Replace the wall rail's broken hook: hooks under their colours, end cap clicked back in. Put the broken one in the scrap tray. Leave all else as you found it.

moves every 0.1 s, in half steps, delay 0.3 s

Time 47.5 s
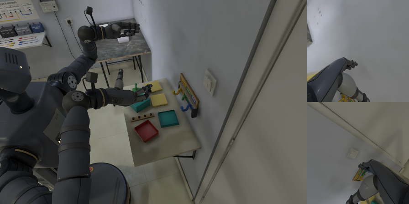C547 R478603376530509595585542469096t515488623i521606624m504606625r487607622l472604602e448612264 L471596462596509473474490404096t515512623i521394624m504394625r487393622l472396602e392651495

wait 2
Li501500500r500511501l500502501
Li502500500m501500500r500542494l502524507
Li502500500m502500500r502563467l506554496
Lr503549448l507560468
Lr502522458l505537455
Lr501503481l501510466
Ll500500486
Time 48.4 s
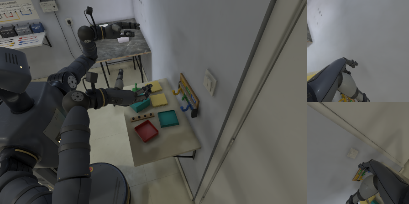C547 R478603376530509595585542469096t515488623i521606624m504606625r487607622l472604602e448612264 L471596462596509473474490404096t515512623i523395624m506394625r490460580l478459585e392651495

Lr500500498l500498495
Lr500499496l501499497
Ri501500500r500489501l500498501 Lr500499496
Ri502500500m501500500r500458494l502476507 Lr500500498l500500499
Ri502500500m502500500r502437467l506446496 Lr500500499
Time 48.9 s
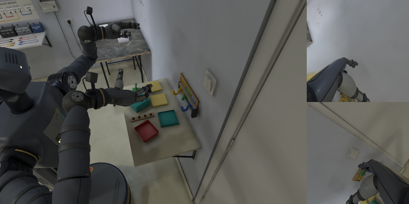C547 R478603376530509595585542469096t515488623i521606624m504606625r487607622l472604602e448612264 L471596462596509473474490404096t515512623i523394624m506394625r490460569l479461561e392651495

Rm502500500r503451448l507440468
Rl505463455
Rl501490466
Rl500500486
Rr500500498l500502495
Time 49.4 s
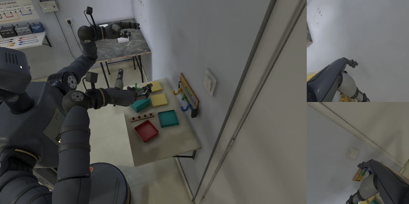C547 R478603376530509595585542469096t515488623i523606624m506606625r490540572l479537570e448612264 L471596462596509473474490404096t515512623i523394624m506394625r490460566l479461560e392651495

Rr500501496l500501497 B505500506
B517500521
B532501540
R511504505r500500499 L511504505 B542502553
R514506508 L513506507 B544502555
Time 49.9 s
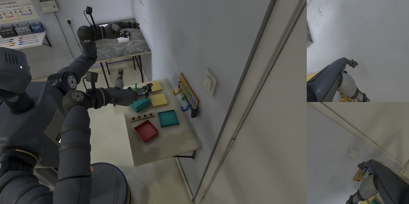C547 R479602378528508596586541471096t515488623i523606624m506606625r490540567l478539560e453612266 L469595464596508475476490404096t515512623i523394624m506394625r490460566l479461560e392651496

B538502546
B525501531
hold
R487494490 L489494492
hold
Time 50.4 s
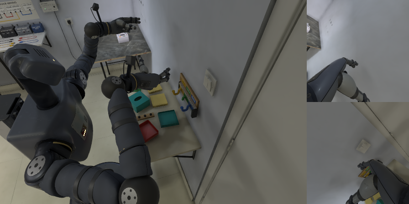C547 R497603401511509599590542486096t515488623i523606624m506606625r490540566l478539560e488612284 L472597484599509492493489401096t515512623i523394624m506394625r490460566l479461560e388651500

hold
hold
R504502504
hold
hold
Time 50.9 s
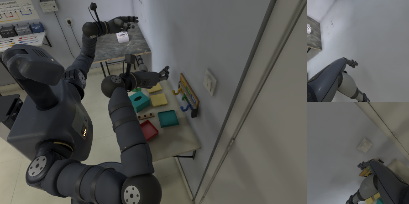C547 R495603399511509599590542486096t515488623i523606624m506606625r490540566l478539560e488612284 L471596482599509492493490401096t515512623i523394624m506394625r490460566l479461560e388651500

hold
hold
E496500
E480499
E459498
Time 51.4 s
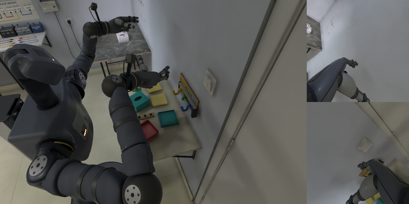C547 R495603400511509599590542486096t515488623i523606624m506606625r490540566l478539560e488612284 L471596483599509492493490401096t515512623i523394624m506394625r490460566l479461560e388651500

E447497
E455497
hold
hold
hold
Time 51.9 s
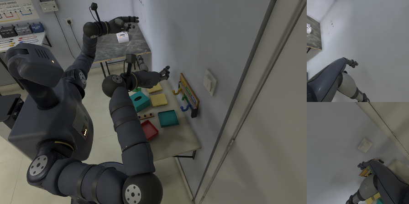C547 R495603400511509599590542486096t515488623i523606624m506606625r490540566l478539560e488612284 L471596483599509492493490401096t515512623i523394624m506394625r490460566l479461560e388651500

hold
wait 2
R500500500501500505500t500502501i500497501m500498500 Lt500498501i500503501m500502500
R502502501503500514500t500505501i500492501m500495500 Lt500490501i500513501m500510500
R501504503507502523500t500504501 Lt500489501i500514501m500512500
R502504504508502530500t500507501i501495500m500495500 Lt500487501i501511500m500512500
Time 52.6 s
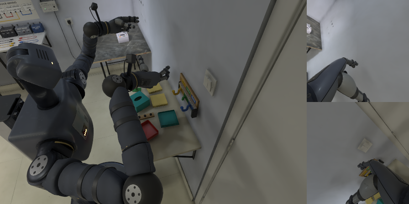C547 R495603400511508599589543486096t515488623i523605625m506606625r490540566l478539560e488612284 L471596483599509492493490401096t515512623i523395625m506394625r490460566l479461560e388651500

R503504502509502536500m500495500 Lt500488500i501510500m500512500
R503506502510502538500i500499500m500499500l501500499 Lt500488500i500511500m500512500
R503508502510502538500t500504500i500498500m500498500r500500497l501500497 Lt500489500i500511500m500512500
R505508503509500536500t500501500i500499500r500500499l500500499 Lt500489500i500511500m500512500
R506508501509500536500t500499500i500501500r500500501l500500501 Lt500490500i500505500m500507500
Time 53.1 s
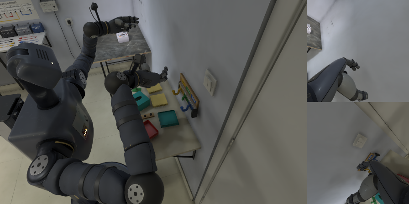C547 R495604400511505599576564488086t515497625i524596625m506598625r490540566l478539560e489614285 L471596483599509492493490401066t515494625i524414626m506412625r490460566l479461560e388651500

R504510500510502538500 Lt500497500i500505500m500505500
R504512500510502538500 L506508501502504504500t500497500m501503500
R506512501511500537500 L512518503506510506500t500499500m500502500
R508512502511500537500 L520530505508518510500t500496499i500503499m500502499r500500497l500500498
R508512502510500538500 L526538506511524513500t500498500i500500499m500501500r500500499l501500500
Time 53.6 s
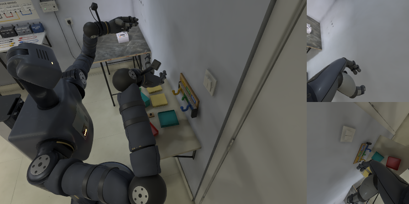C547 R497606401512499599546589495085t515497625i524597625m506597625r490540566l479539560e490620286 L471596483599510491492490401040t515481625i524427626m506426625r490460566l479461560e388651500

R506514501510500538500 L530546504514528515500i500499500
R507514500510500538500 L535550500518532513500r500500501l500500501
R507516500511500537500 L536550498519532511500r500500501
R507516500511500537500 L535550495518530509500
R508518498511500537500 L536550491520530505500
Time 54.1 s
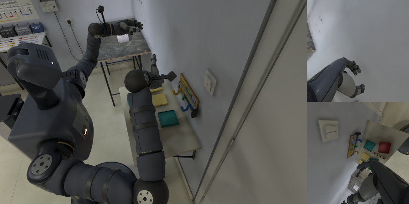C547 R499609401513495599512599504085t515497625i524597625m506597625r490540566l479539560e492627286 L478608483593523471470499405036t515479625i524427625m506428625r490460565l479461560e389664496

R508518498510500538500 L537550489523532504500
R510518499510500538500 L536550487524530503500e488522488
R510518499511500537500 L536548482523528500500e492516490
R510520499511500537500 L534546478524528498500
R509522496511500537500 L535546477525528497500
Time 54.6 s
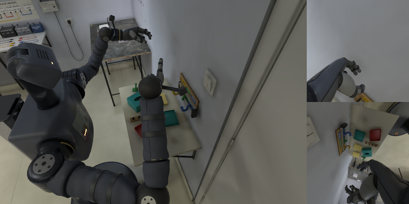C547 R501614401516490598477596513085t515497625i524597625m506597625r490540566l479539560e492636286 L488622480580536452444514418036t515479625i524427625m506428625r490460566l478461560e388673492

R511522497511500537500 L534544474528526496500
R511522497511500537500 L531542472529524494500
R511524497511498537500 L529540471530522492500
R512524496510500538500 L528540468528522491500
R512524496510500538500 L528538468528522491500
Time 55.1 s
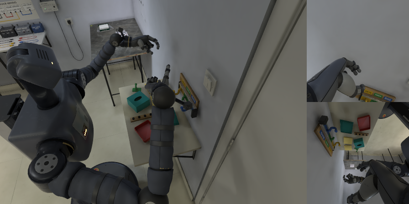C547 R504619401520487597449583521085t515497625i524597625m506597625r490540566l479539560e491647285 L496633474569546444428532438036t515479625i524427625m506428625r490460566l478461560e388676490

R512526496511500537500 L527536467531520491500
R514526497511498537500 L525534466533518492500
R514526497511498537500 L523534465533518492500
R514528497511500537500 L522532464531518491500
R512530496511500537500 L520532463531518491500
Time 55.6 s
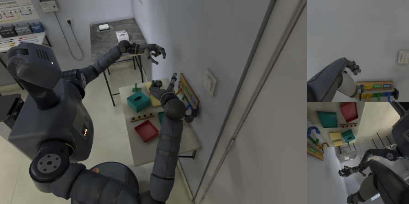C547 R507626400524486596423558528085t515497625i524597625m506597625r490540566l479539560e489658285 L503644465561557445421551465036t515479625i524427625m506428625r490460566l478461560e390676491

R513530494511500537500 L520528463534516490500
R515530495511500537500 L520528463534516490500
R515530495510500538500 L518528462534516490500
R517532494510498538500 L516528461533514492500
R516532493511498537500 L515526463533514492500
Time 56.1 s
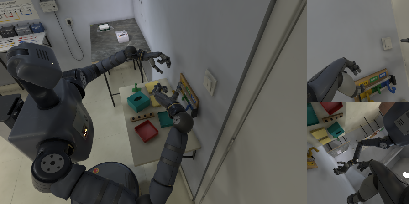C547 R512634398529486595408522532085t515497625i524597625m506597625r490540566l479539560e485669286 L509654455558568456424564499036t515479625i524427625m506428625r490460566l478461560e395675492

R516532493511500537500 L515524463533514492500
R516534493511500537500 L515524463535514493500
R519534492511500537500 L514524462535514493500
R519536492511500537500 L514522462535514493500
R519536492512498538500 L512522461535514493500
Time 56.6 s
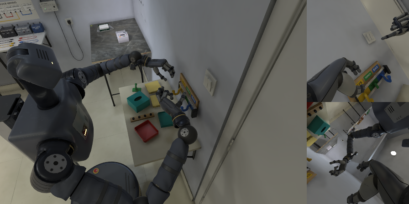C547 R516642397532488594406489531085t515497625i524597625m506597625r490540566l479539560e479680288 L514661446559575469430566526036t515479625i524427625m506428625r490460566l478461560e402674491

R519536492512498538500 L511522462535514493500
R519538492510500538500 L511522462533514492500
R519538492510500538500 L511520462533514492500
R520538491511498537500 L511520462535514493500
R520540491511498537500 L511518462536514491500
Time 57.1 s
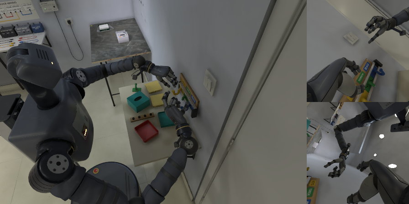C547 R521652395535490593415454527085t515497625i524597625m506597625r490540566l479539560e473689290 L517667437561578487439557555036t515479625i524427625m506428625r490460566l478461560e410675490

R520542491511500537500 L509518461536514491500
R520542491511500537500 L508518463535514493500
R521540489511498537500 L507518465533514492500
R522542490511498537500 L509516466533514492500
R522544490511498537500 L508516463533514492500
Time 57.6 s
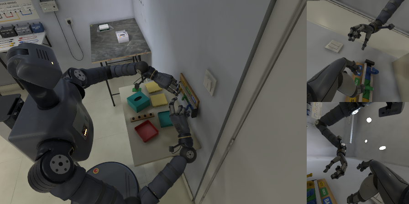C547 R526663392537494593436426521085t515497625i524597625m506597625r490540566l479539560e467696293 L520672428566575504452539578036t515479625i524427625m506428625r490460566l478461560e419676486

R523546488510498538500 L507514465534514490500
R523544488511498537500 L507514465532516489500
R523544488512498538500 L507512469529516490500
R523546488511498537500 L505510473526514492500
R522544490510498534500 L504506481519510492500
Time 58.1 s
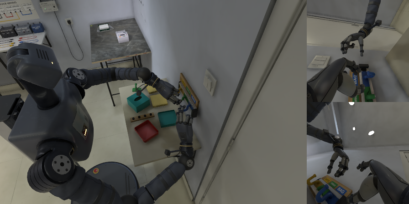C547 R533676389536498593469406510085t515497625i524597625m506597625r490540566l479539560e462701296 L523676418574565518467513593036t515479625i524427625m506428625r490460566l478461560e428677482

R519538492509498528500 L503504488510506494500
R510522494506500517500
L499500497503500499500
hold
L500500500500500500500
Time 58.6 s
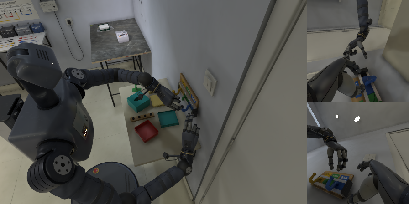C547 R538686387535499594496400501085t515497625i524597625m506597625r490540566l479539560e460703299 L524678413579557520475500597036t515479625i524427625m506428625r490460566l478461560e431677480

hold
R500500500499500502500
R503506499500500504500
R505510496502498508500
R504508498
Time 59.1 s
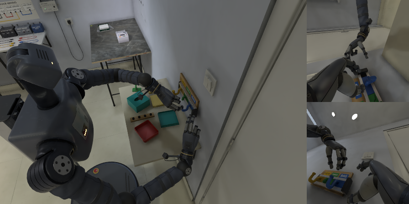C547 R538686387535499594496400501085t515497625i524597625m506597625r490540566l479539560e459703299 L524678413579557521475500597036t515479625i524427625m506428625r490460566l478461560e432677480

hold
hold
hold
hold
R506500513t500504500i500495500m500495500
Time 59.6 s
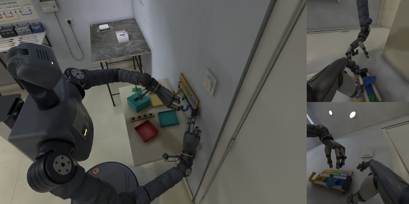C547 R539688386534500594500400500085t515497625i524597625m506597625r490540566l479539560e460703300 L524678413579557521475500597036t515479625i524427625m506428625r490460566l478461560e431677480

R510498529
R514496543i500495500m500495500
R517498550t500503500i500496500m500496500
R519498551t500503500
R516498547t500503500i500495500m500495500
R513500533t500503500i500495500m500495500
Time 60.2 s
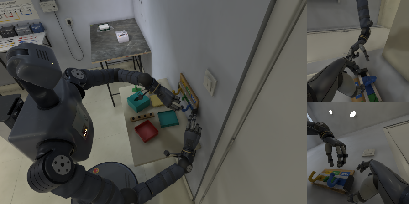C547 R542687394534500594500400500074t515501625i524590625m506591625r490540566l479539560e463701307 L524678413579557521475500597036t515479625i524427625m506428625r490460566l478461560e431677480

R508500521t500503500i500495500m500495500
R504500509t500503500i500495500m500495500
Rt500503500i500495500m500495500
Rt500503500i500495500m500495500
Rt500503500i500501500m500495500
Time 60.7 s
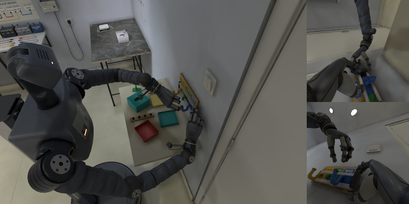C547 R545687402534500594500400500064t515506625i524584625m506585625r490540566l479539560e467697315 L524678413579557521475500597036t515479625i524427625m506428625r490460566l478461560e432677480

Rt500503500i500501500m501500500
Rt500503500
Rt500504500m500501500
R500500500t500504500
Rt500504500
Rt500504500
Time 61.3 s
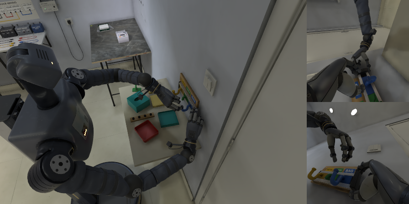C547 R545687402534500594500400500055t515512625i524582625m506582626r490540566l479539560e467697315 L524678413579557521475500597036t515479625i524427625m506428625r490460566l478461560e431677480

Rt500510499i499494500m500494499r500500499l500500499
Rt502534491i499482497m500482495r500500497l500500498
Rt506553477i498471493m499472490l501500497
R502500492t507558471i497468491m499469488r500500497
R504498481t507559469i497466490m499467487r500500497l501501497
R506498474r500500497
R508498467r500500497l500500498
R507500465m498468488r500500497l500500498 L500498493
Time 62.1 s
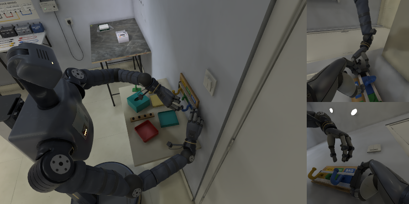C547 R545687402534501594500400501049t516516625i524580625m507580625r490540562l479540556e467697315 L524678414579557521474500597036t515479625i524427625m506428625r490460566l478461560e431677480

R508500472
R507500476r500501497l500501498
R506500478
R503500483
Rt508559468r499501499l500501499
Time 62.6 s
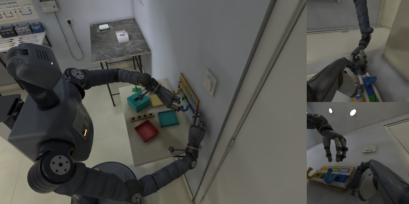C547 R547687394535500594500400500049t515516625i524580625m506580625r491541558l479541553e467697310 L524678413579557521475500597036t515479625i524427625m506428625r490460566l478461560e432677480

R500500500
hold
R498498499t508557471i497468492m499469489r500501499l500500499 L501502503
R493496484500506500500t507551477i497472493m499473491 L511508502
R490496466500510500500t506545483i497476495m499477493r500501498l500501498 L521516503
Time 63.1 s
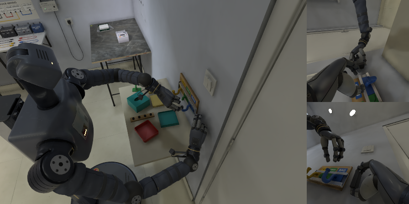C547 R548687392534500594500400500049t515516625i524580625m506580625r490542556l478542551e467697309 L524678413579557521475500597036t515479625i524427625m506428625r490460566l478461560e432677480

R491492445500512500500t504537488i498480496m499480495 L534524506
R495488427502514501500t502529493i499484498m500485497r500501498l500501498 L542528509
R503486413502512501500t500521496i500489499m500489498 L543530510
R510484406500508500500t500513498i500493499m500493499r499502499 L539528509t500495500i500504500m500504500
R515482402500506500500t500511498i500494499m500494499r499501501l500500501 L528520508t500494500i500505500m500505500
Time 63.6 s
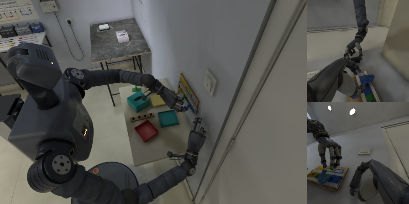C547 R546685379544500590501400500050t516515625i524580625m506580625r490543554l478543549e461702299 L532683415579557521475500597036t515479625i524427625m506428625r490460566l478461560e433678478

R515482404501506498500t500510499i499495500m500495500r500500501l500499502 L516512505i500505500m500505500
R512484414501506498500t500509499r500499502l501499502 L506504501t500495500i500505500m500505500
R511486427500504500500i500496500m500496499r500499502l501499502 L502502501t500495500i500505500m500505500
R507490449500504500500t499508499m500496499r500499502l501499502 Lt500495500i500506500m500505500
R506492466r500499502l501499502 Lt500495500i500506500m500505500
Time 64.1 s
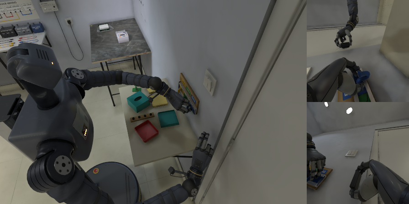C547 R550681354549500587500400500052t516513624i523580625m506580626r490543555l478542550e457701283 L538687416579557521475500597022t515471625i524434626m506435625r490460566l478461560e435678477

R502498485r500499502l501499502 Lt500495500i500506500m500505500
R500498496i499497500 Lt500495500i500506500m500505500
Rt501507500m500497500r500500501 Lt500499500i500502500m500503500
Rr500500501l500500501 Lt500495498i499503499m500502499r500500499l500500499
Ri500497500 Lt500494498r500500497l500500497
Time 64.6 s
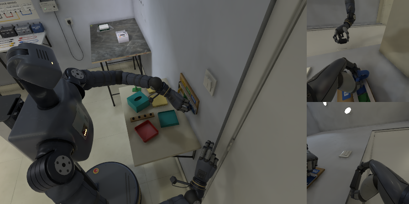C547 R551680348550500586500400500052t515513624i524581625m506580626r490542559l479541553e456699279 L538687416579557521475500597010t515467625i524442626m506441626r490460566l478461560e435678477

Rm500496499 Lt500492498i499504499m500503499
Rr500500501l501500501 L501500498r500500497l501500497
L504498486r500499498l501499498
L509498470
L513500454
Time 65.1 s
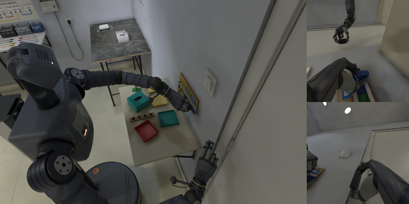C547 R551680348550500586500400500052t515513625i524581626m506580626r490542560l478541554e456699279 L538688416579557521475500597009t515466625i524442626m507442626r490460563l478461557e435679476

L515500444
L515500439
L515500439
L514498438
L504500442499500502500
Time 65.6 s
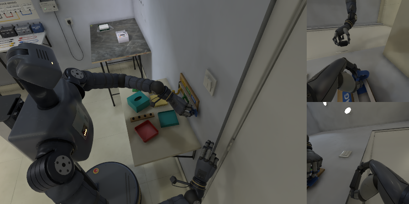C547 R551680348550500586500400500052t515513625i524581626m506580626r490542560l479540555e456699279 L541688403579557521475500597009t515466625i524442626m507442626r490459562l479460556e443681468

L479514453497498505500
L457532467496496511500
L454560491493494519500
L465582512490490529500
L471594522489488533500
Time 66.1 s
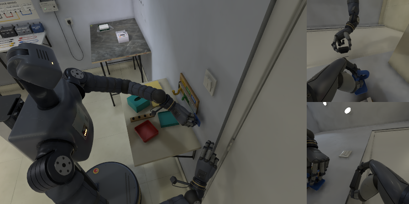C547 R551680348550500586500400500052t515513625i524581626m506580626r490542560l479540555e456699279 L538691391576561521473500596009t515466625i524442626m507442626r490459562l479460556e447685459

L471594522488488532500
L472592520490488529500t502493498m499504498r500500499l500500499
L474588517492490525500
L482574510494494518500
L491556507498498508500
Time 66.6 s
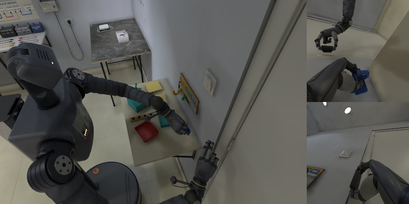C547 R551680348550500586500400500052t516513625i524581626m506580626r490542560l479540555e456699279 L528718396553582521462501593009t515466625i524442626m506442626r490459561l479460555e439692460

L497534501
L498520499t500495499i500503499m500502499
L498508499500500500500t500498500i500501500m500501500
L500504500t500501500i500499500m500499500
Lt500502500i500498500m500498500
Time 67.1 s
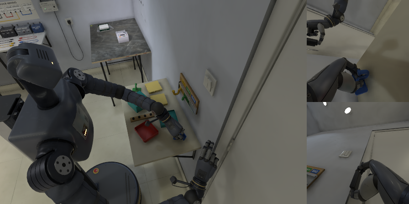C547 R551680348550500586500400500052t515513625i524581626m506580626r490542560l479540555e456699279 L526729397547586520461500592009t516466625i524442626m506442626r490459561l479460555e435695459

Lt500503500i500497500m500497500
R500500500 Lt500504500i500495500m500495500
Lt500510499i499488499m500489499r500500502l500500502
Lt500509499i499489499m500489499r500501503
Lr500500504l500500502
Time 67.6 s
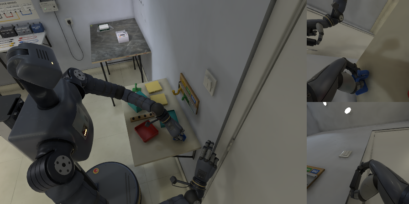C547 R551680348550500586500400500052t515513625i524581626m506580626r490542560l479540555e456699279 L526730397547586520461500592019t515471625i524437626m506437626r490459561l479460555e435695459

L497496501r500500502l500500502
L494486499r500500502
L487472495e497502501
L479450492l500501501
L474432494501502498500l501501502
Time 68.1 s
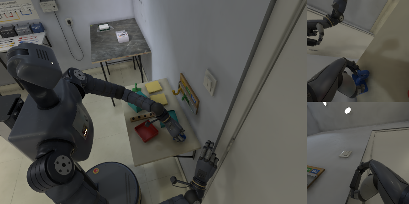C547 R551680348550500586500400500052t515513625i524581626m506580626r490542560l479540555e457699279 L525728396547586520461500592036t515479624i523427625m506427625r491460565l478460558e435695460

L480416507502504492500
L490414524504506489500
L508426549507510481500
L521440571509512473500
Rt499507500 L519444581510512468500
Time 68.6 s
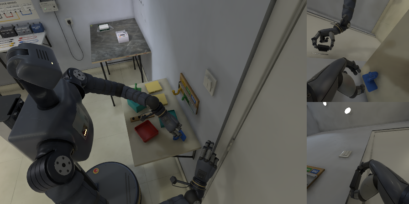C547 R551680348550500586500400500052t515513625i524581626m506580626r490542560l479540555e457699279 L521708399554582520464500593037t515479624i523427625m506427625r491460566l479461560e436691464

L507442581511510467500
L491438578511508467500
L478438571511506467500
L471442560510504468500
L470450547506502474500
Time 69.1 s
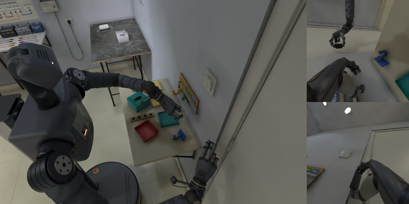C547 R551680348550500586500400500052t515513625i524580626m506580626r490542560l479540555e457699279 L524691420577560521473501596037t515479624i523427625m506427625r491460566l479461560e425681480

L476464532506500482500
L483478520504498489500
L493490508
L499496502
L500500500500500500500
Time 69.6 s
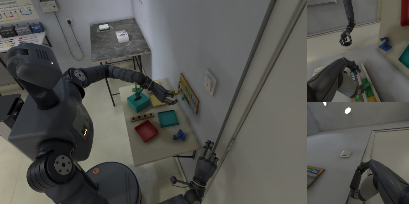C547 R551680348550500586500400500052t515513625i524580626m506580626r490542560l479540555e457699279 L518680429587544523474500597037t515479624i523427625m506427625r491460566l479461560e412674490

Rt501507499
hold
hold
L514508504
L528514508
L539520512
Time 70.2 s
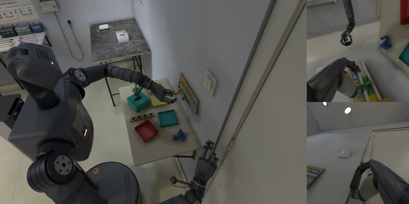C547 R551680348550500586500400500052t515513625i524580626m506580626r490542560l479540555e457699279 L518680429587544523474500597037t515479624i523427625m506427625r491460566l479461560e411674490

L546522513
L547524512
L542522511t500496500i501504500m500504500
L531516507i501505500
L520510505t500496500i500505500m500504500
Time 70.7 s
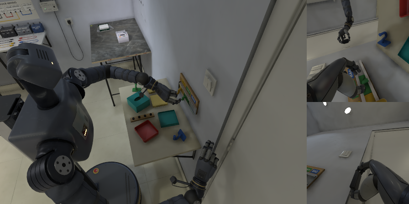C547 R551680348550500586500400500052t515513624i524580626m506580626r490542560l479540555e456699279 L527685432587544523474500597037t515479624i523427625m506427625r491460566l479461560e417675488

Lt500496500i500505500m500504500
L502500501i500505500m500504500
Lt499496500i500505500m500504500
Lt499496500i500505500m500504500
L500500500t500496500i500505500m500504500
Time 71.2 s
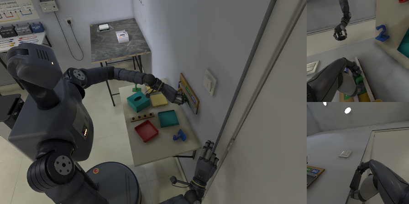C547 R551680348550500586500400500052t515513624i524580626m506580626r490542560l479540555e456699279 L533688434587544523474500597025t516473624i524434625m506433625r491460566l479461560e420676486

Lt500496500i500505500m501504500
Lt500496500i500505500m501505500
Lt500496500i500506500m500505500
Lt500501500i500501500m500505500
Lt500498500i499502499m500501500
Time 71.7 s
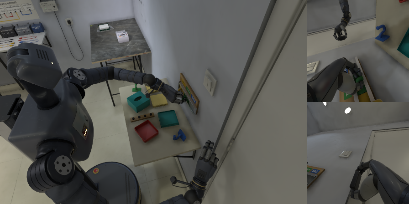C547 R551680348550500586500400500052t515513624i524580626m506580626r490542560l479540555e457699279 L533688434587544523474500597012t515468624i524442626m507440625r491460566l479461560e420676486

L501500498t501493498i499504498m500501499r500500499l500500499
L504500486i499504499r500500497l500500497
L509500470
L513498452m500502499r499500497l500500497
L514498441t500494499r499499498
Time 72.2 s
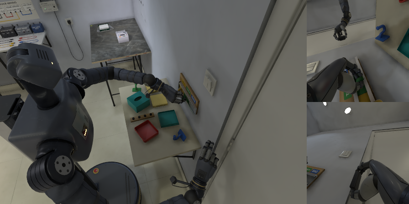C547 R551680348550500586500400500052t515513624i524580626m506580626r490542560l479540555e457699279 L533688433587544523474500597010t515468625i524443626m507443625r491460565l479461559e420677486

L517500436
L517500436
L516500438e537530450
L516500438e535528449
L516500438e534522451
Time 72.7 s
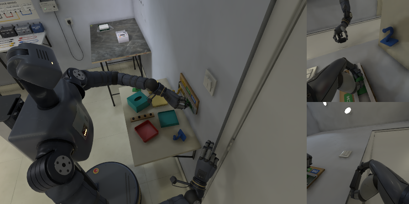C547 R551680348550500586500400500052t515513624i524580626m506580626r490542560l479540555e456699279 L537688419587544523474500597010t515468625i524444626m507443625r490459561l479461556e430684476

L516500438e536518452
L516500438e534516451
L514500438e530514450
L496500444e517516459
L478506454498500503500e503518472
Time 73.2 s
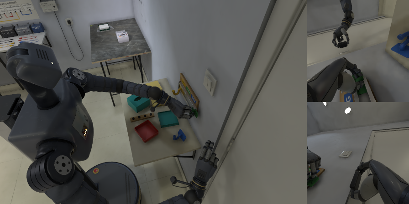C547 R551680348550500586500400500052t515513624i524580626m506580626r490542560l479540555e456699279 L541688403587544523474500597010t515467625i524444626m507442625r490459561l479461556e439690462

L470518473491500511500
L468530488485498521500
L467540501481496528500
L466542506482494531500
L463542508480492533500
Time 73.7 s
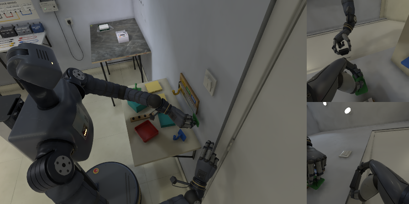C547 R551680348550500586500400500052t515513624i524580626m506580626r490542560l479540555e457699279 L538691391584550522474502596010t514467625i524444626m507442625r490459561l479461556e440694456

L459536510480490533500
L455534513482490534500
L452532513482490534500
L452528513482488534500
L452524513483486532500
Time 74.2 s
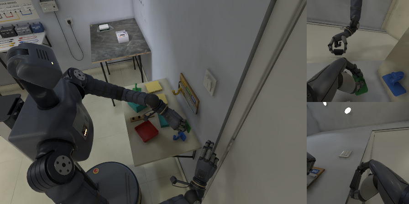C547 R551680348550500586500400500052t515513624i524580626m506580626r490542560l479540555e457699279 L527702392564575516465511593010t514467625i524444626m507442625r490459561l479461556e435696458

L451522515483484532500
L453520516483484532500
L455516517482484531500
L456512518482484531500
L457510521482482531500e473510507
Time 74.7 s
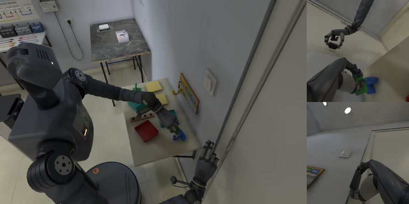C547 R551680348550500586500400500052t515513624i524580626m506580626r490542560l479540555e456699279 L513710396537592508450513586010t514467625i524444626m507442625r490459561l479461556e428699460

L459508522481482528500
L457504521481482528500
L456502523481482528500
L454502522481482528500
L454502519478482529500
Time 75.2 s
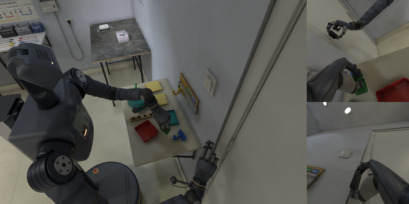C547 R551680348550500586500400500052t515513624i524580626m506580626r490542560l479540555e457699279 L499714401508599493432511573010t514467625i524444626m507442625r490459561l479461556e420701463

L449510519478484529500
L444520516479484527500
L443534513480484525500t502493498m499502499r500499499l500499499
L447544510482486522500
L464552506488492516500
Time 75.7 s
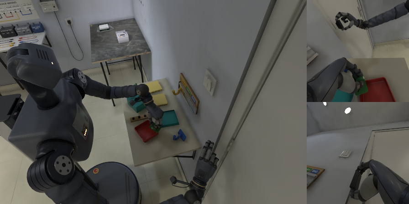C547 R551680348550500586500400500052t515513624i524580626m506580626r490542560l479540555e457699279 L485716406485595473419504559010t514467625i524444626m507442625r490459561l479461556e408702467

L482552503493496508500
L493538500
L498522499t501495499i500503499
L500512500t500498500i500501500m500501500e498506492
Lt500501500i500499500m500499500e500504493
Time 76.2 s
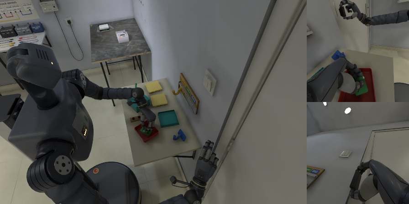C547 R551680348550500586500400500052t515513624i524580626m506580626r490542560l479540555e457699279 L476728407477590462415500553009t515467625i524443626m506442625r490458560l478460555e396703467

Lt500502500i499498500m500498500
Lt500503500i499496500m500496500
L500500500t500504500i500495500m500495500
Lt500510499i500486499m500489500r500500502l500500502
Lm500490500
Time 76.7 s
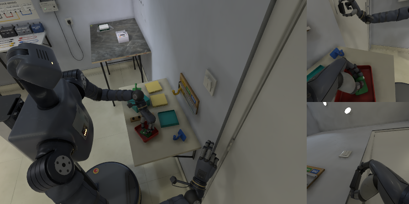C547 R551680348550500586500400500052t515513624i524580626m506580626r490542560l479540555e456699279 L476729407477590463415500553013t515469625i524442626m506441625r490458560l478460555e395704465

Lr500500502
L500498500t501502500i500498500r500500502l500500502
L502486501r500500502
L503472507r500500502
L507452516502500501500
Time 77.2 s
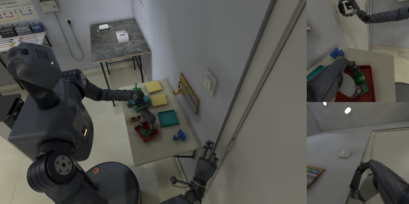C547 R551680348550500586500400500052t515513624i524580626m506580626r490542560l479540555e456699279 L476729407477590463415500553036t515479624i524427625m506428625r490459563l478460557e395704465

L510440529502500504500r500501501l501501501
L517438554503498507500r500501501
L521448578505496508500
L516466594506494510500
L508484603506492510500e497468536
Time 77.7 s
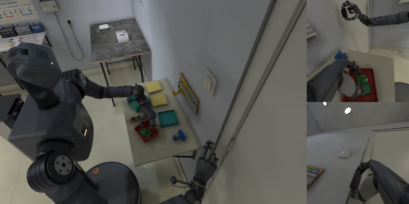C547 R551680348550500586500400500052t515513624i524580626m506580626r490542560l479540555e457699279 L479717413475590464415497552036t515479624i524428625m506428625r490459565l478461559e401699471

L497494606506490510500e482470531
L490496606504488509500
L483494606502486508500
L480492607500486504500
L479492606499486502500
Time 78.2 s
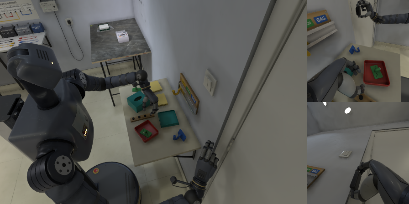C547 R551680348550500586500400500052t515513624i524580626m506580626r490542560l479540555e457699279 L480712440470589466411488545036t515479624i524428625m506428625r490460566l479461559e399690481

L477494605499486502500
L477498605497484501500
L477500605496482500500
L477504605494482499500
L477508605493484496500
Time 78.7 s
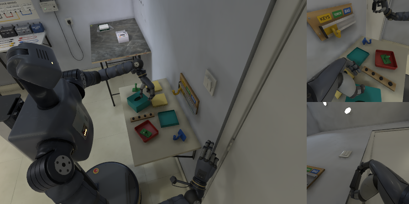C547 R551680348550500586500400500052t515513624i524580626m506580626r490542560l479540555e457699279 L475710466473588461407486534036t515479624i524428625m506428625r490460566l479461559e389683487

L475514604491484495500
L471518604491482495500
L464518602492482493500
L460518597493482491500
L457516584493484491500
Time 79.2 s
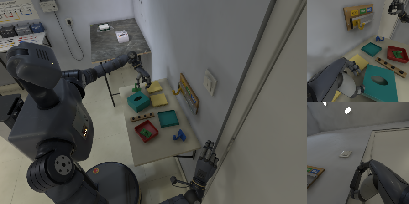C547 R551680348550500586500400500052t515513624i524580626m506580626r490542560l479540555e456699279 L468712494483585451402491519036t515479624i524428625m506428625r490460566l479461559e385680488

L457512568494486494500
L465506547496490495500
L475504527498494496500
L487502511
L496500502
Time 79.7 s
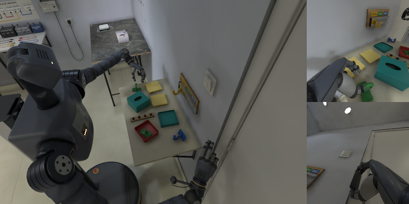C547 R551680348550500586500400500052t515513624i524580626m506580626r490542560l479540555e456699279 L457716517498582443400500504036t515479624i524428625m506428625r490460566l479461559e384679488

hold
hold
hold
L500512493
L500526484
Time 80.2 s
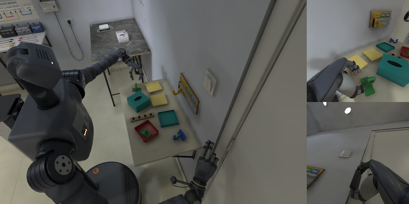C547 R551680348550500586500400500052t515513624i524580626m506580626r490542560l479540555e456699279 L456716518499582443400500503036t515479624i524428625m506428625r490460566l479461559e383679488

L498538476
L499544471
L498546468
L499542471t500496500i500504500m500504500
L499530478t500495500i500505500m500505500
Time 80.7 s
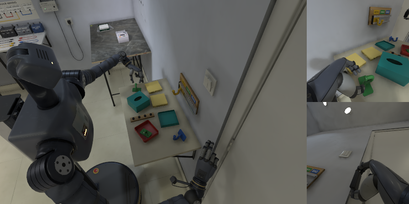C547 R551680348550500586500400500052t515513624i524580626m506580626r490542560l479540555e456699279 L456724513499582443400500503036t515479624i524428625m506428625r490460566l479461559e381683485

L499518486i500505500m500505500
L500508493t500496500i500505500m500505500
Lt500496500i500505500m500505500
L500500500i500505500m500505500
Lt499496500i500506500m500505500
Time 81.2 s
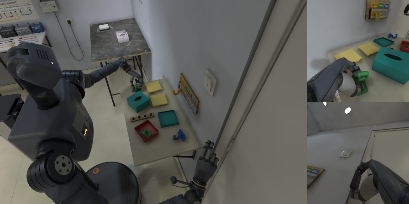C547 R551680348550500586500400500052t515513624i524580626m506580626r490542560l479540555e456699279 L455730509499582443400500503025t515474624i524434626m506434625r490460566l479461559e380687481

Lt499496500i500506500m500505500
Lt500496500i500506500m500505500
Lt500496500i500506500m500505500
Lt500501500i500503500m500506500
Lt500496499i499502499m500502499
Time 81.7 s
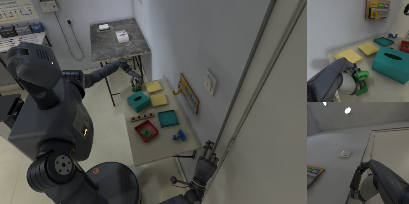C547 R551680348550500586500400500052t515513624i524580626m506580626r490542560l479540555e456699279 L455730509499582443400500503012t515469624i524442626m506442626r490460566l479461559e380687481

Lt501494498m500501498r500500498l500500498
L500498500t501491498i500503499m500502498r500500497
L500488500r500500497l501500497
L502474497t500494499r500500497
L510454487504504498500
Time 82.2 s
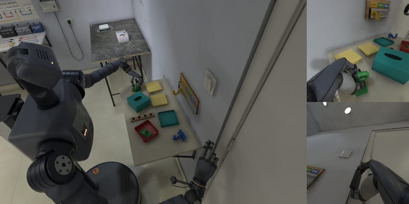C547 R551680348550500586500400500052t515513624i524580626m506580626r490542560l479540555e456699279 L455730509499582443400500503009t515468624i524444626m506443625r490460563l478461557e380687481

L523440474509510493500
L537430457516516489500i499503499r500499499l500499499
L548430443519520484500
L553438431523520481500
L553446427523520481500
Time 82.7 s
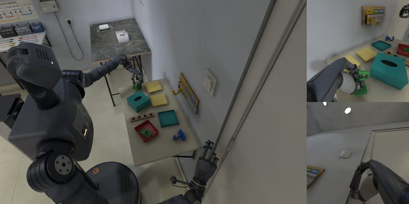C547 R551680348550500586500400500052t515513624i524580626m506580626r490542560l479540555e457699279 L460718504499586449401504510009t515468625i524445626m506443626r490459561l479460555e378686482

L551454426522520478500
L551460426522520478500
L551464423524518479500
L553466420524518479500
L552468417522518478500
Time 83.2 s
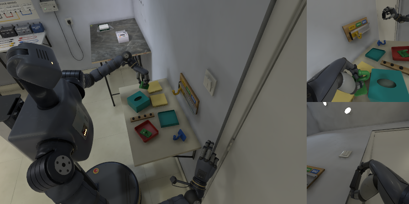C547 R551680348550500586500400500052t515513624i524580626m506580626r490542560l479540555e456699279 L475704485507594468406517531009t515468625i524445626m506443626r490459561l479460555e381687482

L550470416524518479500
L550472416525516478500
L552474417525516478500
L553476415524516479500
L554478413524516479500
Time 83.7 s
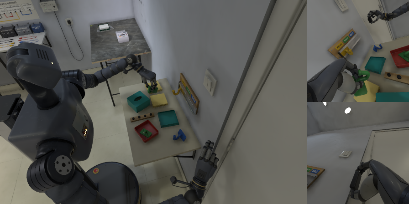C547 R551680348550500586500400500052t515513624i524580626m506580626r490542560l479540555e456699279 L489696464522597488417525550009t515468625i524445626m506443626r490459561l479460555e389688482

L555482412525518478500
L555482412525518478500
L555484412524516479500
L553488411526516480500e579520461
L553490411526518480500e579518454
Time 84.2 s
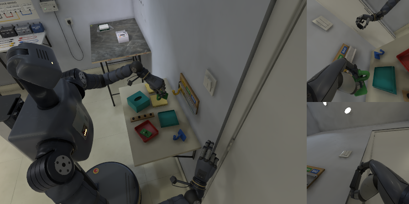C547 R551680348550500586500400500052t515513624i524580626m506580626r490542560l479540555e456699279 L506690439541591507433525570009t515468625i524445626m506443626r490459561l479460555e406690480

L553490411524518479500t501494499e573514453
L554494413524518479500e568508452
L552496412526520480500e565506450
L551498414526520480500
L552500417524520479500
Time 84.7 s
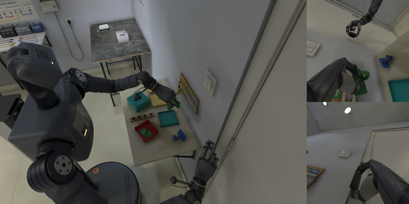C547 R551680348550500586500400500052t515513624i524580626m506580626r490542560l479540555e456699279 L522688416559579519450517585009t515468625i524445626m506443626r490459561l479460555e426693468

L554502421523522481500
L555502428520522482500
L552502445519518484500
L547502465514514488500
L535502488507510492500
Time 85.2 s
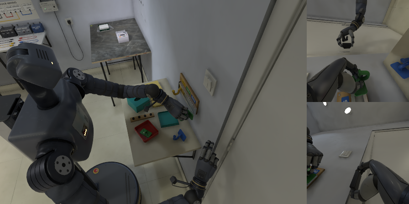C547 R551680348550500586500400500052t515513624i524580626m506580626r490542560l479540555e456699279 L537687395575562522469504595009t515468625i524445626m506443626r490459561l479460555e442692456

L525500505
L512500507
hold
hold
hold
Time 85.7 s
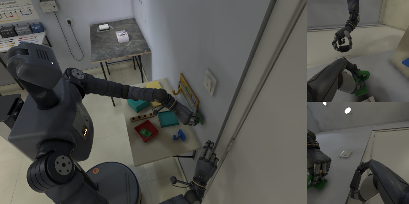C547 R551680348550500586500400500052t515513624i524580626m506580626r490542560l479540555e456699279 L544687393579558521474500597009t515468625i524445626m506444626r490459561l479460555e447689453

L499500502
hold
hold
hold
L499498502499504502500
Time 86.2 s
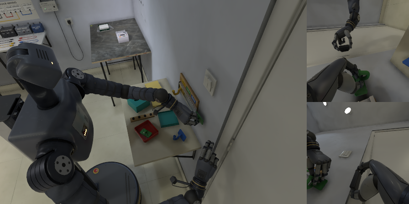C547 R551680348550500586500400500052t515513624i524580626m506580626r490542560l479540555e456699279 L544687393579558521474500597009t515468625i524445626m506444626r490459561l479460555e447689453

L497498505497506505500
L497498510493508508500
L497498510492508509500
L496496507493510508500
L496498507495510509500
L496498507495508509500
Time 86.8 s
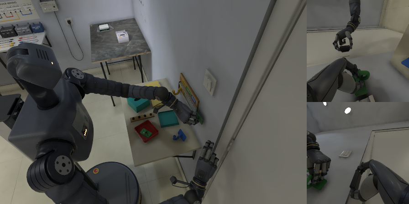C547 R551680348550500586500400500052t515513624i524580626m506580626r490542560l479540555e456699279 L543687394577562514479503598009t515468625i524445626m506444626r490459561l479460555e447687456

L497496505494506506500
hold
hold
hold
hold
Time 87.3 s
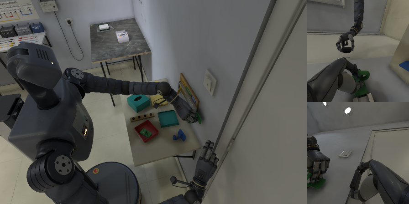C547 R551680348550500586500400500052t515513624i524580626m506580626r490542560l479540555e456699279 L543687395574567506486507599009t515468625i524445626m506444626r490459561l479460555e447685458

hold
L499500502
L499500506
L498500508
L497500510
L497500510
L498498508
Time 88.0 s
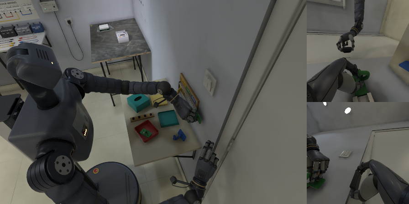C547 R551680348550500586500400500052t515513624i524580626m506580626r490542560l479540555e456699279 L542687396574567506485507599009t515468625i524445626m506444626r490459561l479460555e447685459

L498498503
L499500502
hold
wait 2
L497498510
L494498522
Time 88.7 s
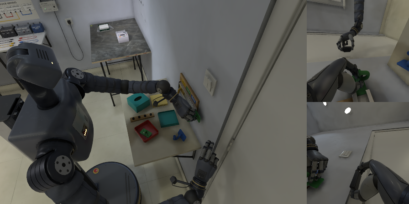C547 R551680348550500586500400500052t515513624i524580626m506580626r490542560l479540555e456699279 L542687398574567506485507599009t515468625i524445626m506444626r490459561l479460555e446685460

L492500533
L489500538
L486500547
L485500556
L485500561
L485500561
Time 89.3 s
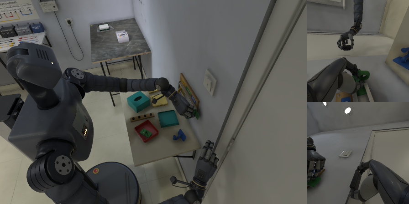C547 R551680348550500586500400500052t515513624i524580626m506580626r490542560l479540555e456699279 L539687407574567507485507599009t515468625i524445626m506444626r490459561l479460555e441684466

L485500561
L485500561
L483500560
L484500558e467496524
L488498547
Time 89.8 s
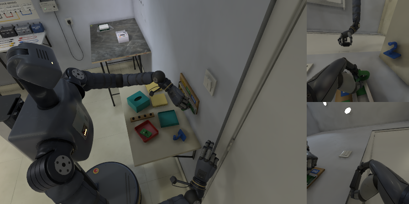C547 R551680348550500586500400500052t515513624i524580626m506580626r490542560l479540555e457699279 L535687423574567506486507599009t515468625i524445626m506444626r490459561l479460555e432682476

L491500530500500500500t500495499i499502500m500502500
L496500514t500498500i500501500m500501500
L499500506t500501500i500499500m500499500
Lt500502499i500498499m500498499
Lt500503499i500496499m500497499
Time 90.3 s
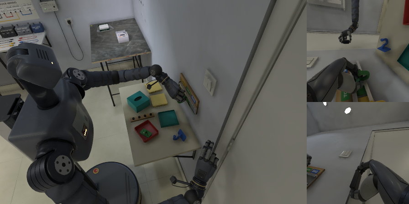C547 R551680348550500586500400500052t515513624i524580626m506580626r490542560l479540555e457699279 L532687433574567506486507599009t515468625i524445626m506443626r490459561l479460555e427681480

Lt500505500i500495500m500496500
Lt500511500i500486500m500488500r500500502l500500502
Lt500508500i500487500m500488500r500501503l500501503
L497498498
L489490498t500501500r500500502l500501503
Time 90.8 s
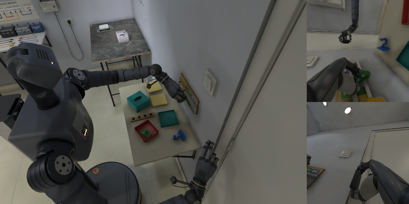C547 R551680348550500586500400500052t515513624i524580626m506580626r490542560l479540555e457699279 L532687434574567506486507599023t515474625i524437626m506437626r490459561l479460555e426681480

L476482497r500500502
L458472491r500500502
L450478479499500502500
L453504462500498504500
L467538446500496507500
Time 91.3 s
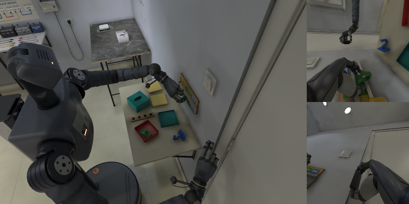C547 R551680348550500586500400500052t515513624i524580626m506580626r490542560l479540555e457699279 L527683433574567506486507599036t515479624i524428625m506428625r490460565l478461559e424679482

L489562437500494512500
L501574433501492514500
L498576429500488516500
L491572425500484519500
L485568424500482519500
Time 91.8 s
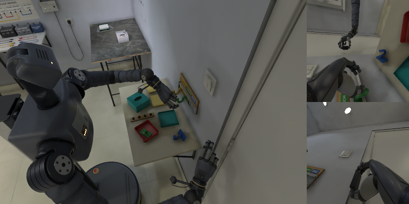C547 R551680348550500586500400500052t515513624i524580626m506580626r490542560l479540555e457699279 L520692421569572509482506598036t515479624i524428625m506428625r490460566l478461560e423685478

L484562425500482516500
L489552428500484512500
L496538440502486508500e515536437
L499526455501490505500
L500514472500494504500
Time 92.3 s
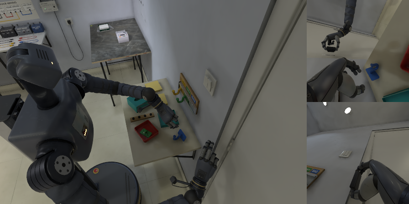C547 R551680348550500586500400500052t515513624i524580626m506580626r490542560l479540555e456699279 L517711400554582519465501594036t515479624i524428625m506428625r490460566l478461560e429697463

L500504488499498502500
hold
hold
hold
hold
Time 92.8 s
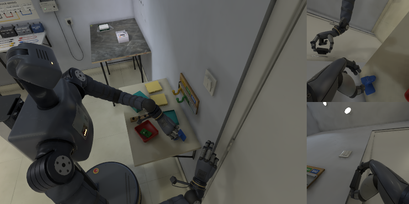C547 R551680348550500586500400500052t515513624i524580626m506580626r490542560l479540555e456699279 L517715393550583522460500592036t515479624i524428625m506428625r490460566l478461560e431700455

L509512501500498500500
L519526504
L524540507500498500500
L526544511
L528546512
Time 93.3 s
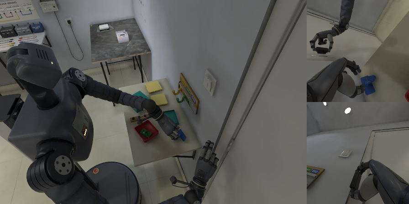C547 R551680348550500586500400500052t515513624i524580626m506580626r490542560l479540555e456699279 L519718393550583523459500591036t515479624i524428625m506428625r490460566l478461560e431701455

L525542513t500495500i499505500m500505500
L520532510t500494500
L513520505i500505500m500505500
L505508503t500495500i500505500m500505500
Lt500495500i500505500m500505500
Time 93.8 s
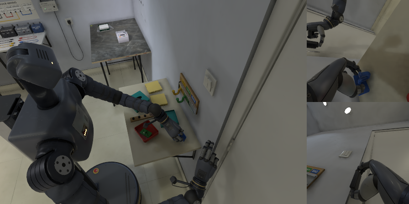C547 R551680348550500586500400500052t515513624i524580626m506580626r490542560l479540555e456699279 L526729396550583523459500591029t515475625i524432625m506432625r490460566l478461560e431701454

Lt500495500i500505500m500505500
L500500500500498500500t500496500i500505500m500506500
Lt500495500i500506500m500506500
Lt500495500i500506500m500506500
Lt500499500i500506500m500501500
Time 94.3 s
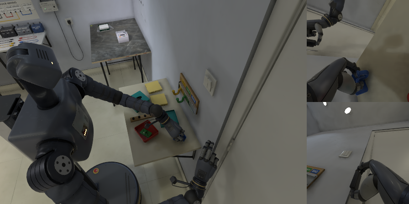C547 R551680348550500586500400500052t515513624i524580626m506580626r490542560l479540555e456699279 L526730397550583523458500591013t515468625i524440626m506440626r490460566l478461560e431701453

Lt500496499i500502499m500502499
Lt500494498m500502498r500500498l501499498
Lt501493498r500500497
L500498500i499502499l501500497
L500488500t500495499r500500497l500500498
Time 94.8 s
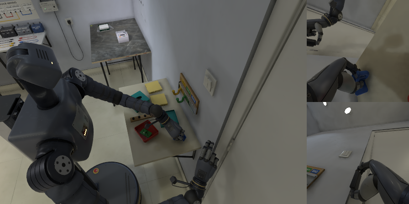C547 R551680348550500586500400500052t515513624i524580626m506580626r490542560l479540555e456699279 L526730397550583523458500591010t515467625i524442626m507442625r490460565l479460558e431701453

L500474500
L503456499501502498500
L509438496503504495500
L520422491504506489500
L530414485506508482500
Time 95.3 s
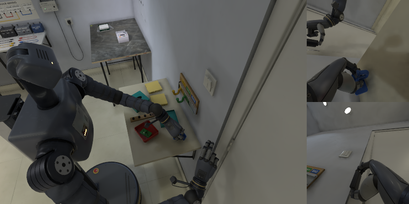C547 R551680348550500586500400500052t515513624i524580626m506580626r490542560l479540555e456699279 L527725397551583523459500591010t515466625i524442626m507442625r490460561l479460556e432700454

L535414481509510477500
L534414478512514472500
L528412477511514469500
L523416481508514472500
L526436495506510478500
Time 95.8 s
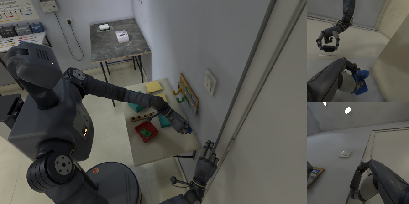C547 R551680348550500586500400500052t515513624i524580626m506580626r490542560l479540555e456699279 L535703393566571524467500594010t515466625i524442626m507442625r490460561l479460556e442694454

L533458511504506486500
L529480517502502492500
L521492515
L509498508
hold
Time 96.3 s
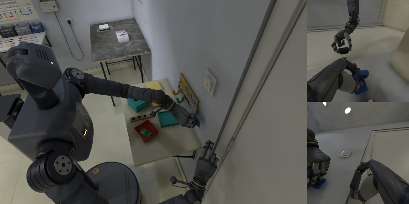C547 R551680348550500586500400500052t515513624i524580626m506580626r490542560l479540555e456699279 L543687392579557522474500597010t515466625i524442626m507442625r490460561l479460556e447688455

hold
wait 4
L497502510499504502500
L496502519498506503500
L498500520
L497500512
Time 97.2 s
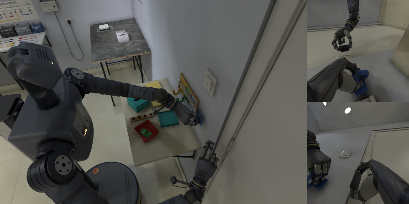C547 R551680348550500586500400500052t515513624i524580626m506580626r490542560l479540555e456699279 L544687394579558521475500597010t515466625i524442626m507442625r490460561l479460556e447687456

L497500510
L497500510
L497500510
L498498508
L500498504t501495498r500499499l500500499
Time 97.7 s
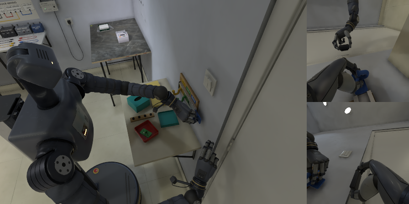C547 R551680348550500586500400500052t515513624i524580626m506580626r490542560l479540555e456699279 L543687397579559519477500597010t515466625i524442626m507442625r490460561l479460556e446686459

hold
L500500500
hold
hold
L497500510
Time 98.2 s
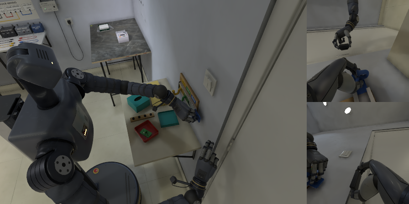C547 R551680348550500586500400500052t515513624i524580626m506580626r490542560l479540555e456699279 L543687398579559519477500597009t515466624i524442626m507442625r490459560l478460555e445686460

L494500518
L492500525
L491500530
L489498538e478500524
L488498547
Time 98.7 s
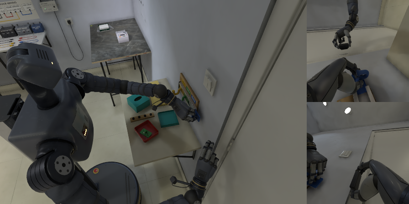C547 R551680348550500586500400500052t515513624i524580626m506580626r490542560l479540555e456699279 L542688402579559519476500597009t515466624i524442626m507442625r490459560l478460555e443686462

L486500550
L487500548
L489500538
L493500524t501496499i500502499m500502499
L497500512t500499500i500501500m500501500
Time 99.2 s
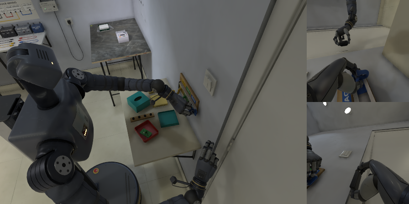C547 R551680348550500586500400500052t515513624i524580626m506580626r490542560l479540555e457699279 L539687413579559519477500597009t515466624i524442626m507442625r490459560l478460555e437684470

L500500504t500501500i500499500m500499500
Lt500502500i500498500m500498500
Lt500503500i500496500m500496500
Lt500504500i500495500m500495500
Lt500511500i500488500m500488500r500500502l500500502
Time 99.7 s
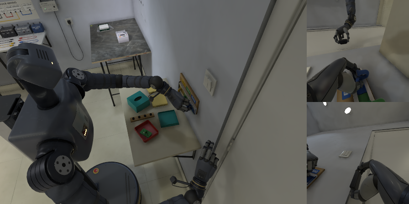C547 R551680348550500586500400500052t515513624i524580626m506580626r490542560l479540555e457699279 L538687417579559519477500597012t515468624i524441626m507441625r490459560l478460555e435683473

Lt500509500l501501502
Lr499500503l501501503
R500500504 Ll500500502
R498504520500498500500 Lr500500502l500500502
R494506541 L497498501r500500502
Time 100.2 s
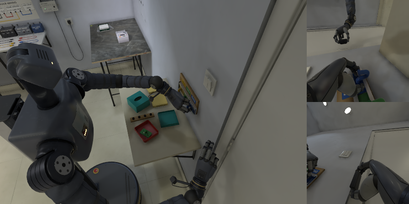C547 R551680348550500586500400500052t515513624i524580626m506580626r490542560l479540555e457699279 L538688417579559519477500597035t515478624i524428626m507428625r490459563l479461557e435684473

R489512566500496500500 L488492497
R485514587500494500500 L474482496r500501501
R484516600500492500500 L457468490
R484518605500492500500 L440458492
R484518605500494500500 L427456505
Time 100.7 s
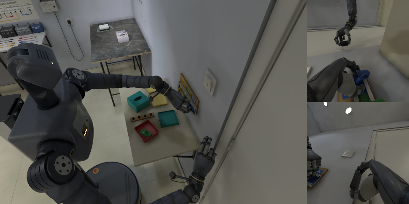C547 R549682358548500588500400500052t515513624i524580626m506580626r490542560l479540555e458701286 L536686416579559519477500597036t515479624i524428626m507428625r490459565l479461559e434683474

R485516598500492500500 L423458524
R495512590500488500500 L425462536
R504506575500488500500 L431470538
R507504555499490502500 L449478530
R505504535497492501500 L468486518
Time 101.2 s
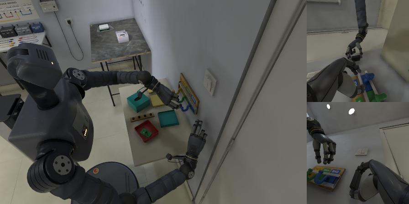C547 R545686386541500591500400499052t515513624i524580626m506580626r490542560l479540555e463701304 L519676418579558519476500597036t515479624i524428626m507428625r490460566l479461559e424678483

R502502515 L486494508
R502500504500498500500
R500500500
hold
hold
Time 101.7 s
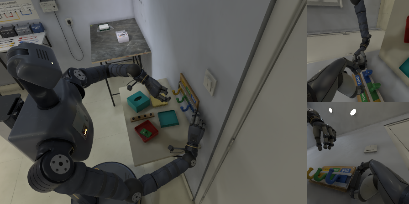C547 R546687397535500594500400500052t515513624i524580626m506580626r490542560l479540555e467697311 L509671424579558519477500597036t515479624i524428626m507428625r490460566l479461559e416674489

hold
R498500508t502510499i500496499
R495500516501502498500t502514499i500494500m499494499r500500499l500500499
R493498519t501515498i500494499m499493498r500500497l500501498
R494498518i500493499
R496500514r500501497l500501498
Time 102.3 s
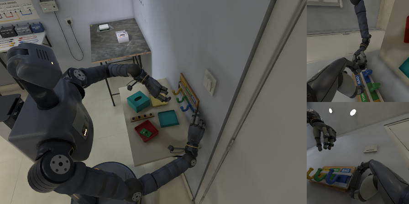C547 R546687399535500594500400500052t516514624i524580625m506580626r490542560l479540554e467697313 L509671424579559519477500597036t515479624i524428626m507428625r490460566l479461559e416674489

R497500512m500493499
R498500508
R498500503
hold
hold
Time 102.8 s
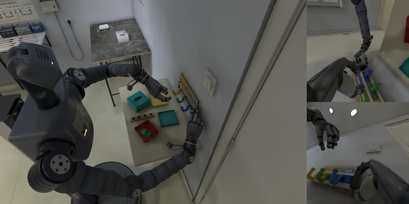C547 R545687402535499594499400500051t516514624i524580625m506580625r490543557l478542552e467697315 L509671424579559519477500597036t515479624i524428626m507428625r490460566l479461559e416674489

R499500502t501520497i499490499m500490498
R498500503t503539489i498481497m500481495r500500501l501499501
R499498506t507557474i497470492m499471489
R498498508t508561470i497467491m499468488l501500500
R497498512t508560469r500500499l500501499
R495498516
R494498522
R493498528
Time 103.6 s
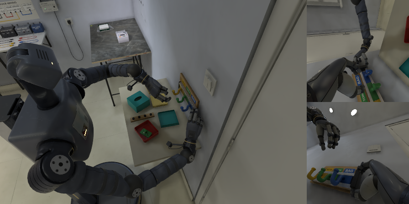C547 R545687403535499594500400500049t514516624i524580625m505580625r490543557l479541552e467697316 L509671424579559519477500597036t515479624i524428626m507428625r490460566l479461559e416674489

R492498533
R489498538500498500500 L498500508
R490498541
R492498542
R492498542
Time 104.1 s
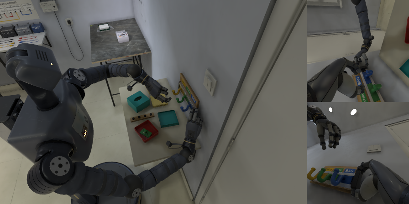C547 R544687403536499593500400499049t513516624i523580625m505580625r490543557l478542551e466698316 L509671423579558519477500597036t515479624i524428626m507428625r490460566l479461559e416674489

hold
hold
R492498533t509555476i498471493m501471490r499501499l500500499
R496498523t508550480i498474494m501474491
R498498515t507546483i499476495m501476493
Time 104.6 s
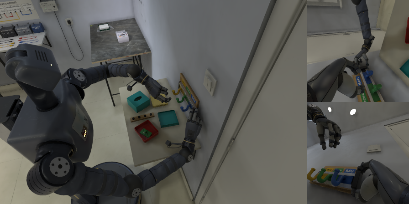C547 R544687403536499593501400498049t512516624i523579625m505580625r490543556l478542551e466698317 L509671423579558519477500597036t515479624i524428626m507428625r490460566l479461559e416674489

R500498507t507544485i499477495m500477493 L499502506
R501498503t506542487i499478496m500478494
R500498500t505541487i499479496m500479494 L500500500
R502498497t505540488i499480497 L501500498500502500500
R501500494t504540488m500480494
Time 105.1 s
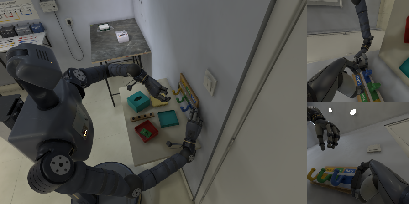C547 R545687403535499594500400499049t513515624i523579625m506580625r489543556l478542550e467698316 L509671424579559519476500597036t515479624i524428626m507428625r490460566l479461559e416674489

Rt503539489i498481497m499481495
hold
hold
Rt501520497i499490499m500490498
R500500496t500500499i501500500m501500500
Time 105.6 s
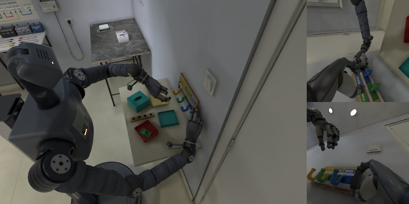C547 R545687403534499594500400499050t514515624i524579625m506580625r489543556l478542550e467697315 L509671424579559518477500597036t515479624i524428626m507428625r490460566l479461559e416674489

Rt500499500i500501500m500501500 L500498500
R500500496t500498500i500503500m500503500
R501500498t500497500i500503500m500503500 L499500502
Rt500492500i500507500m500507500r500499502l500499501
Rt500495500i500504500m500504500r501496504l501498505
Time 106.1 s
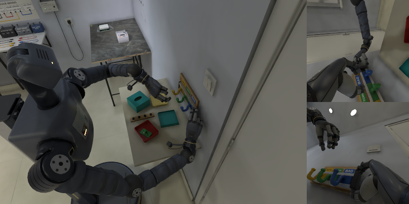C547 R545687402535499594500400499055t514512624i524582626m506582625r489543556l478542550e467697315 L509671424579559518477500597036t515479624i524428626m507428625r490460566l479461559e416674489

Rt500499500i499500500m500500499r500499505l501499504
R497500493t501494500i499506500m500505500r500499503l501498504
R492500481t501494500i500506500m500506500r500501504l500499504
R487500467t500495500l500499504
R481500454t500499500r500501503
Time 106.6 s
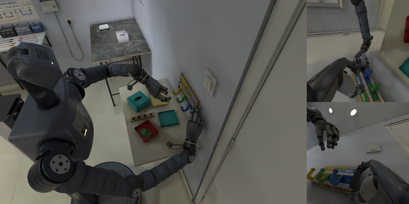C547 R544687401535499594500400499071t515504624i523590626m506589625r490541561l478539556e467697315 L509671424579559518477500597036t515479624i524428626m507428625r490460566l479461559e416674489

R473500444r500500502
R461500440l501500501
R454500440r500499501
R454500444r500499501
R461500456
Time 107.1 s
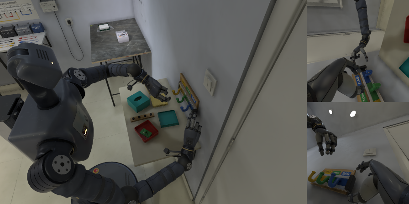C547 R538687390535500594500400500076t515501624i524592626m506592625r490541565l478539559e460703301 L509671424579559518477500597036t515479624i524428626m507428625r490460566l479461559e416674489

R474500470
R486500485
R494500494
hold
hold
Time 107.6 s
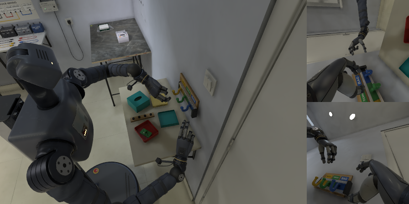C547 R530687379535499594500400499076t515501624i524592626m506592625r490540566l479539560e451706290 L509671424579559518477500597036t515479624i524428626m507428625r490460566l479461559e416674489

hold
hold
hold
hold
hold
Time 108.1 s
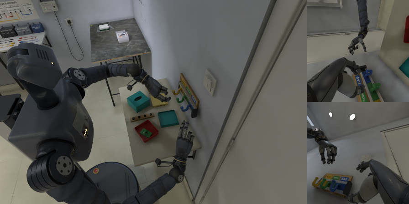C547 R530687379535499594500400499076t515501624i524592626m506592625r490540566l479539560e451706290 L509671424579559518477500597036t515479624i524428626m507428625r490460566l479461559e416674489

hold
hold
hold
hold
hold
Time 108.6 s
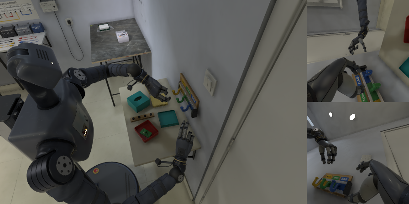C547 R530687379535499594500400499076t515501624i524592626m506592625r490540566l479539560e451706290 L509671424579559518477500597036t515479624i524428626m507428625r490460566l479461559e416674489

done
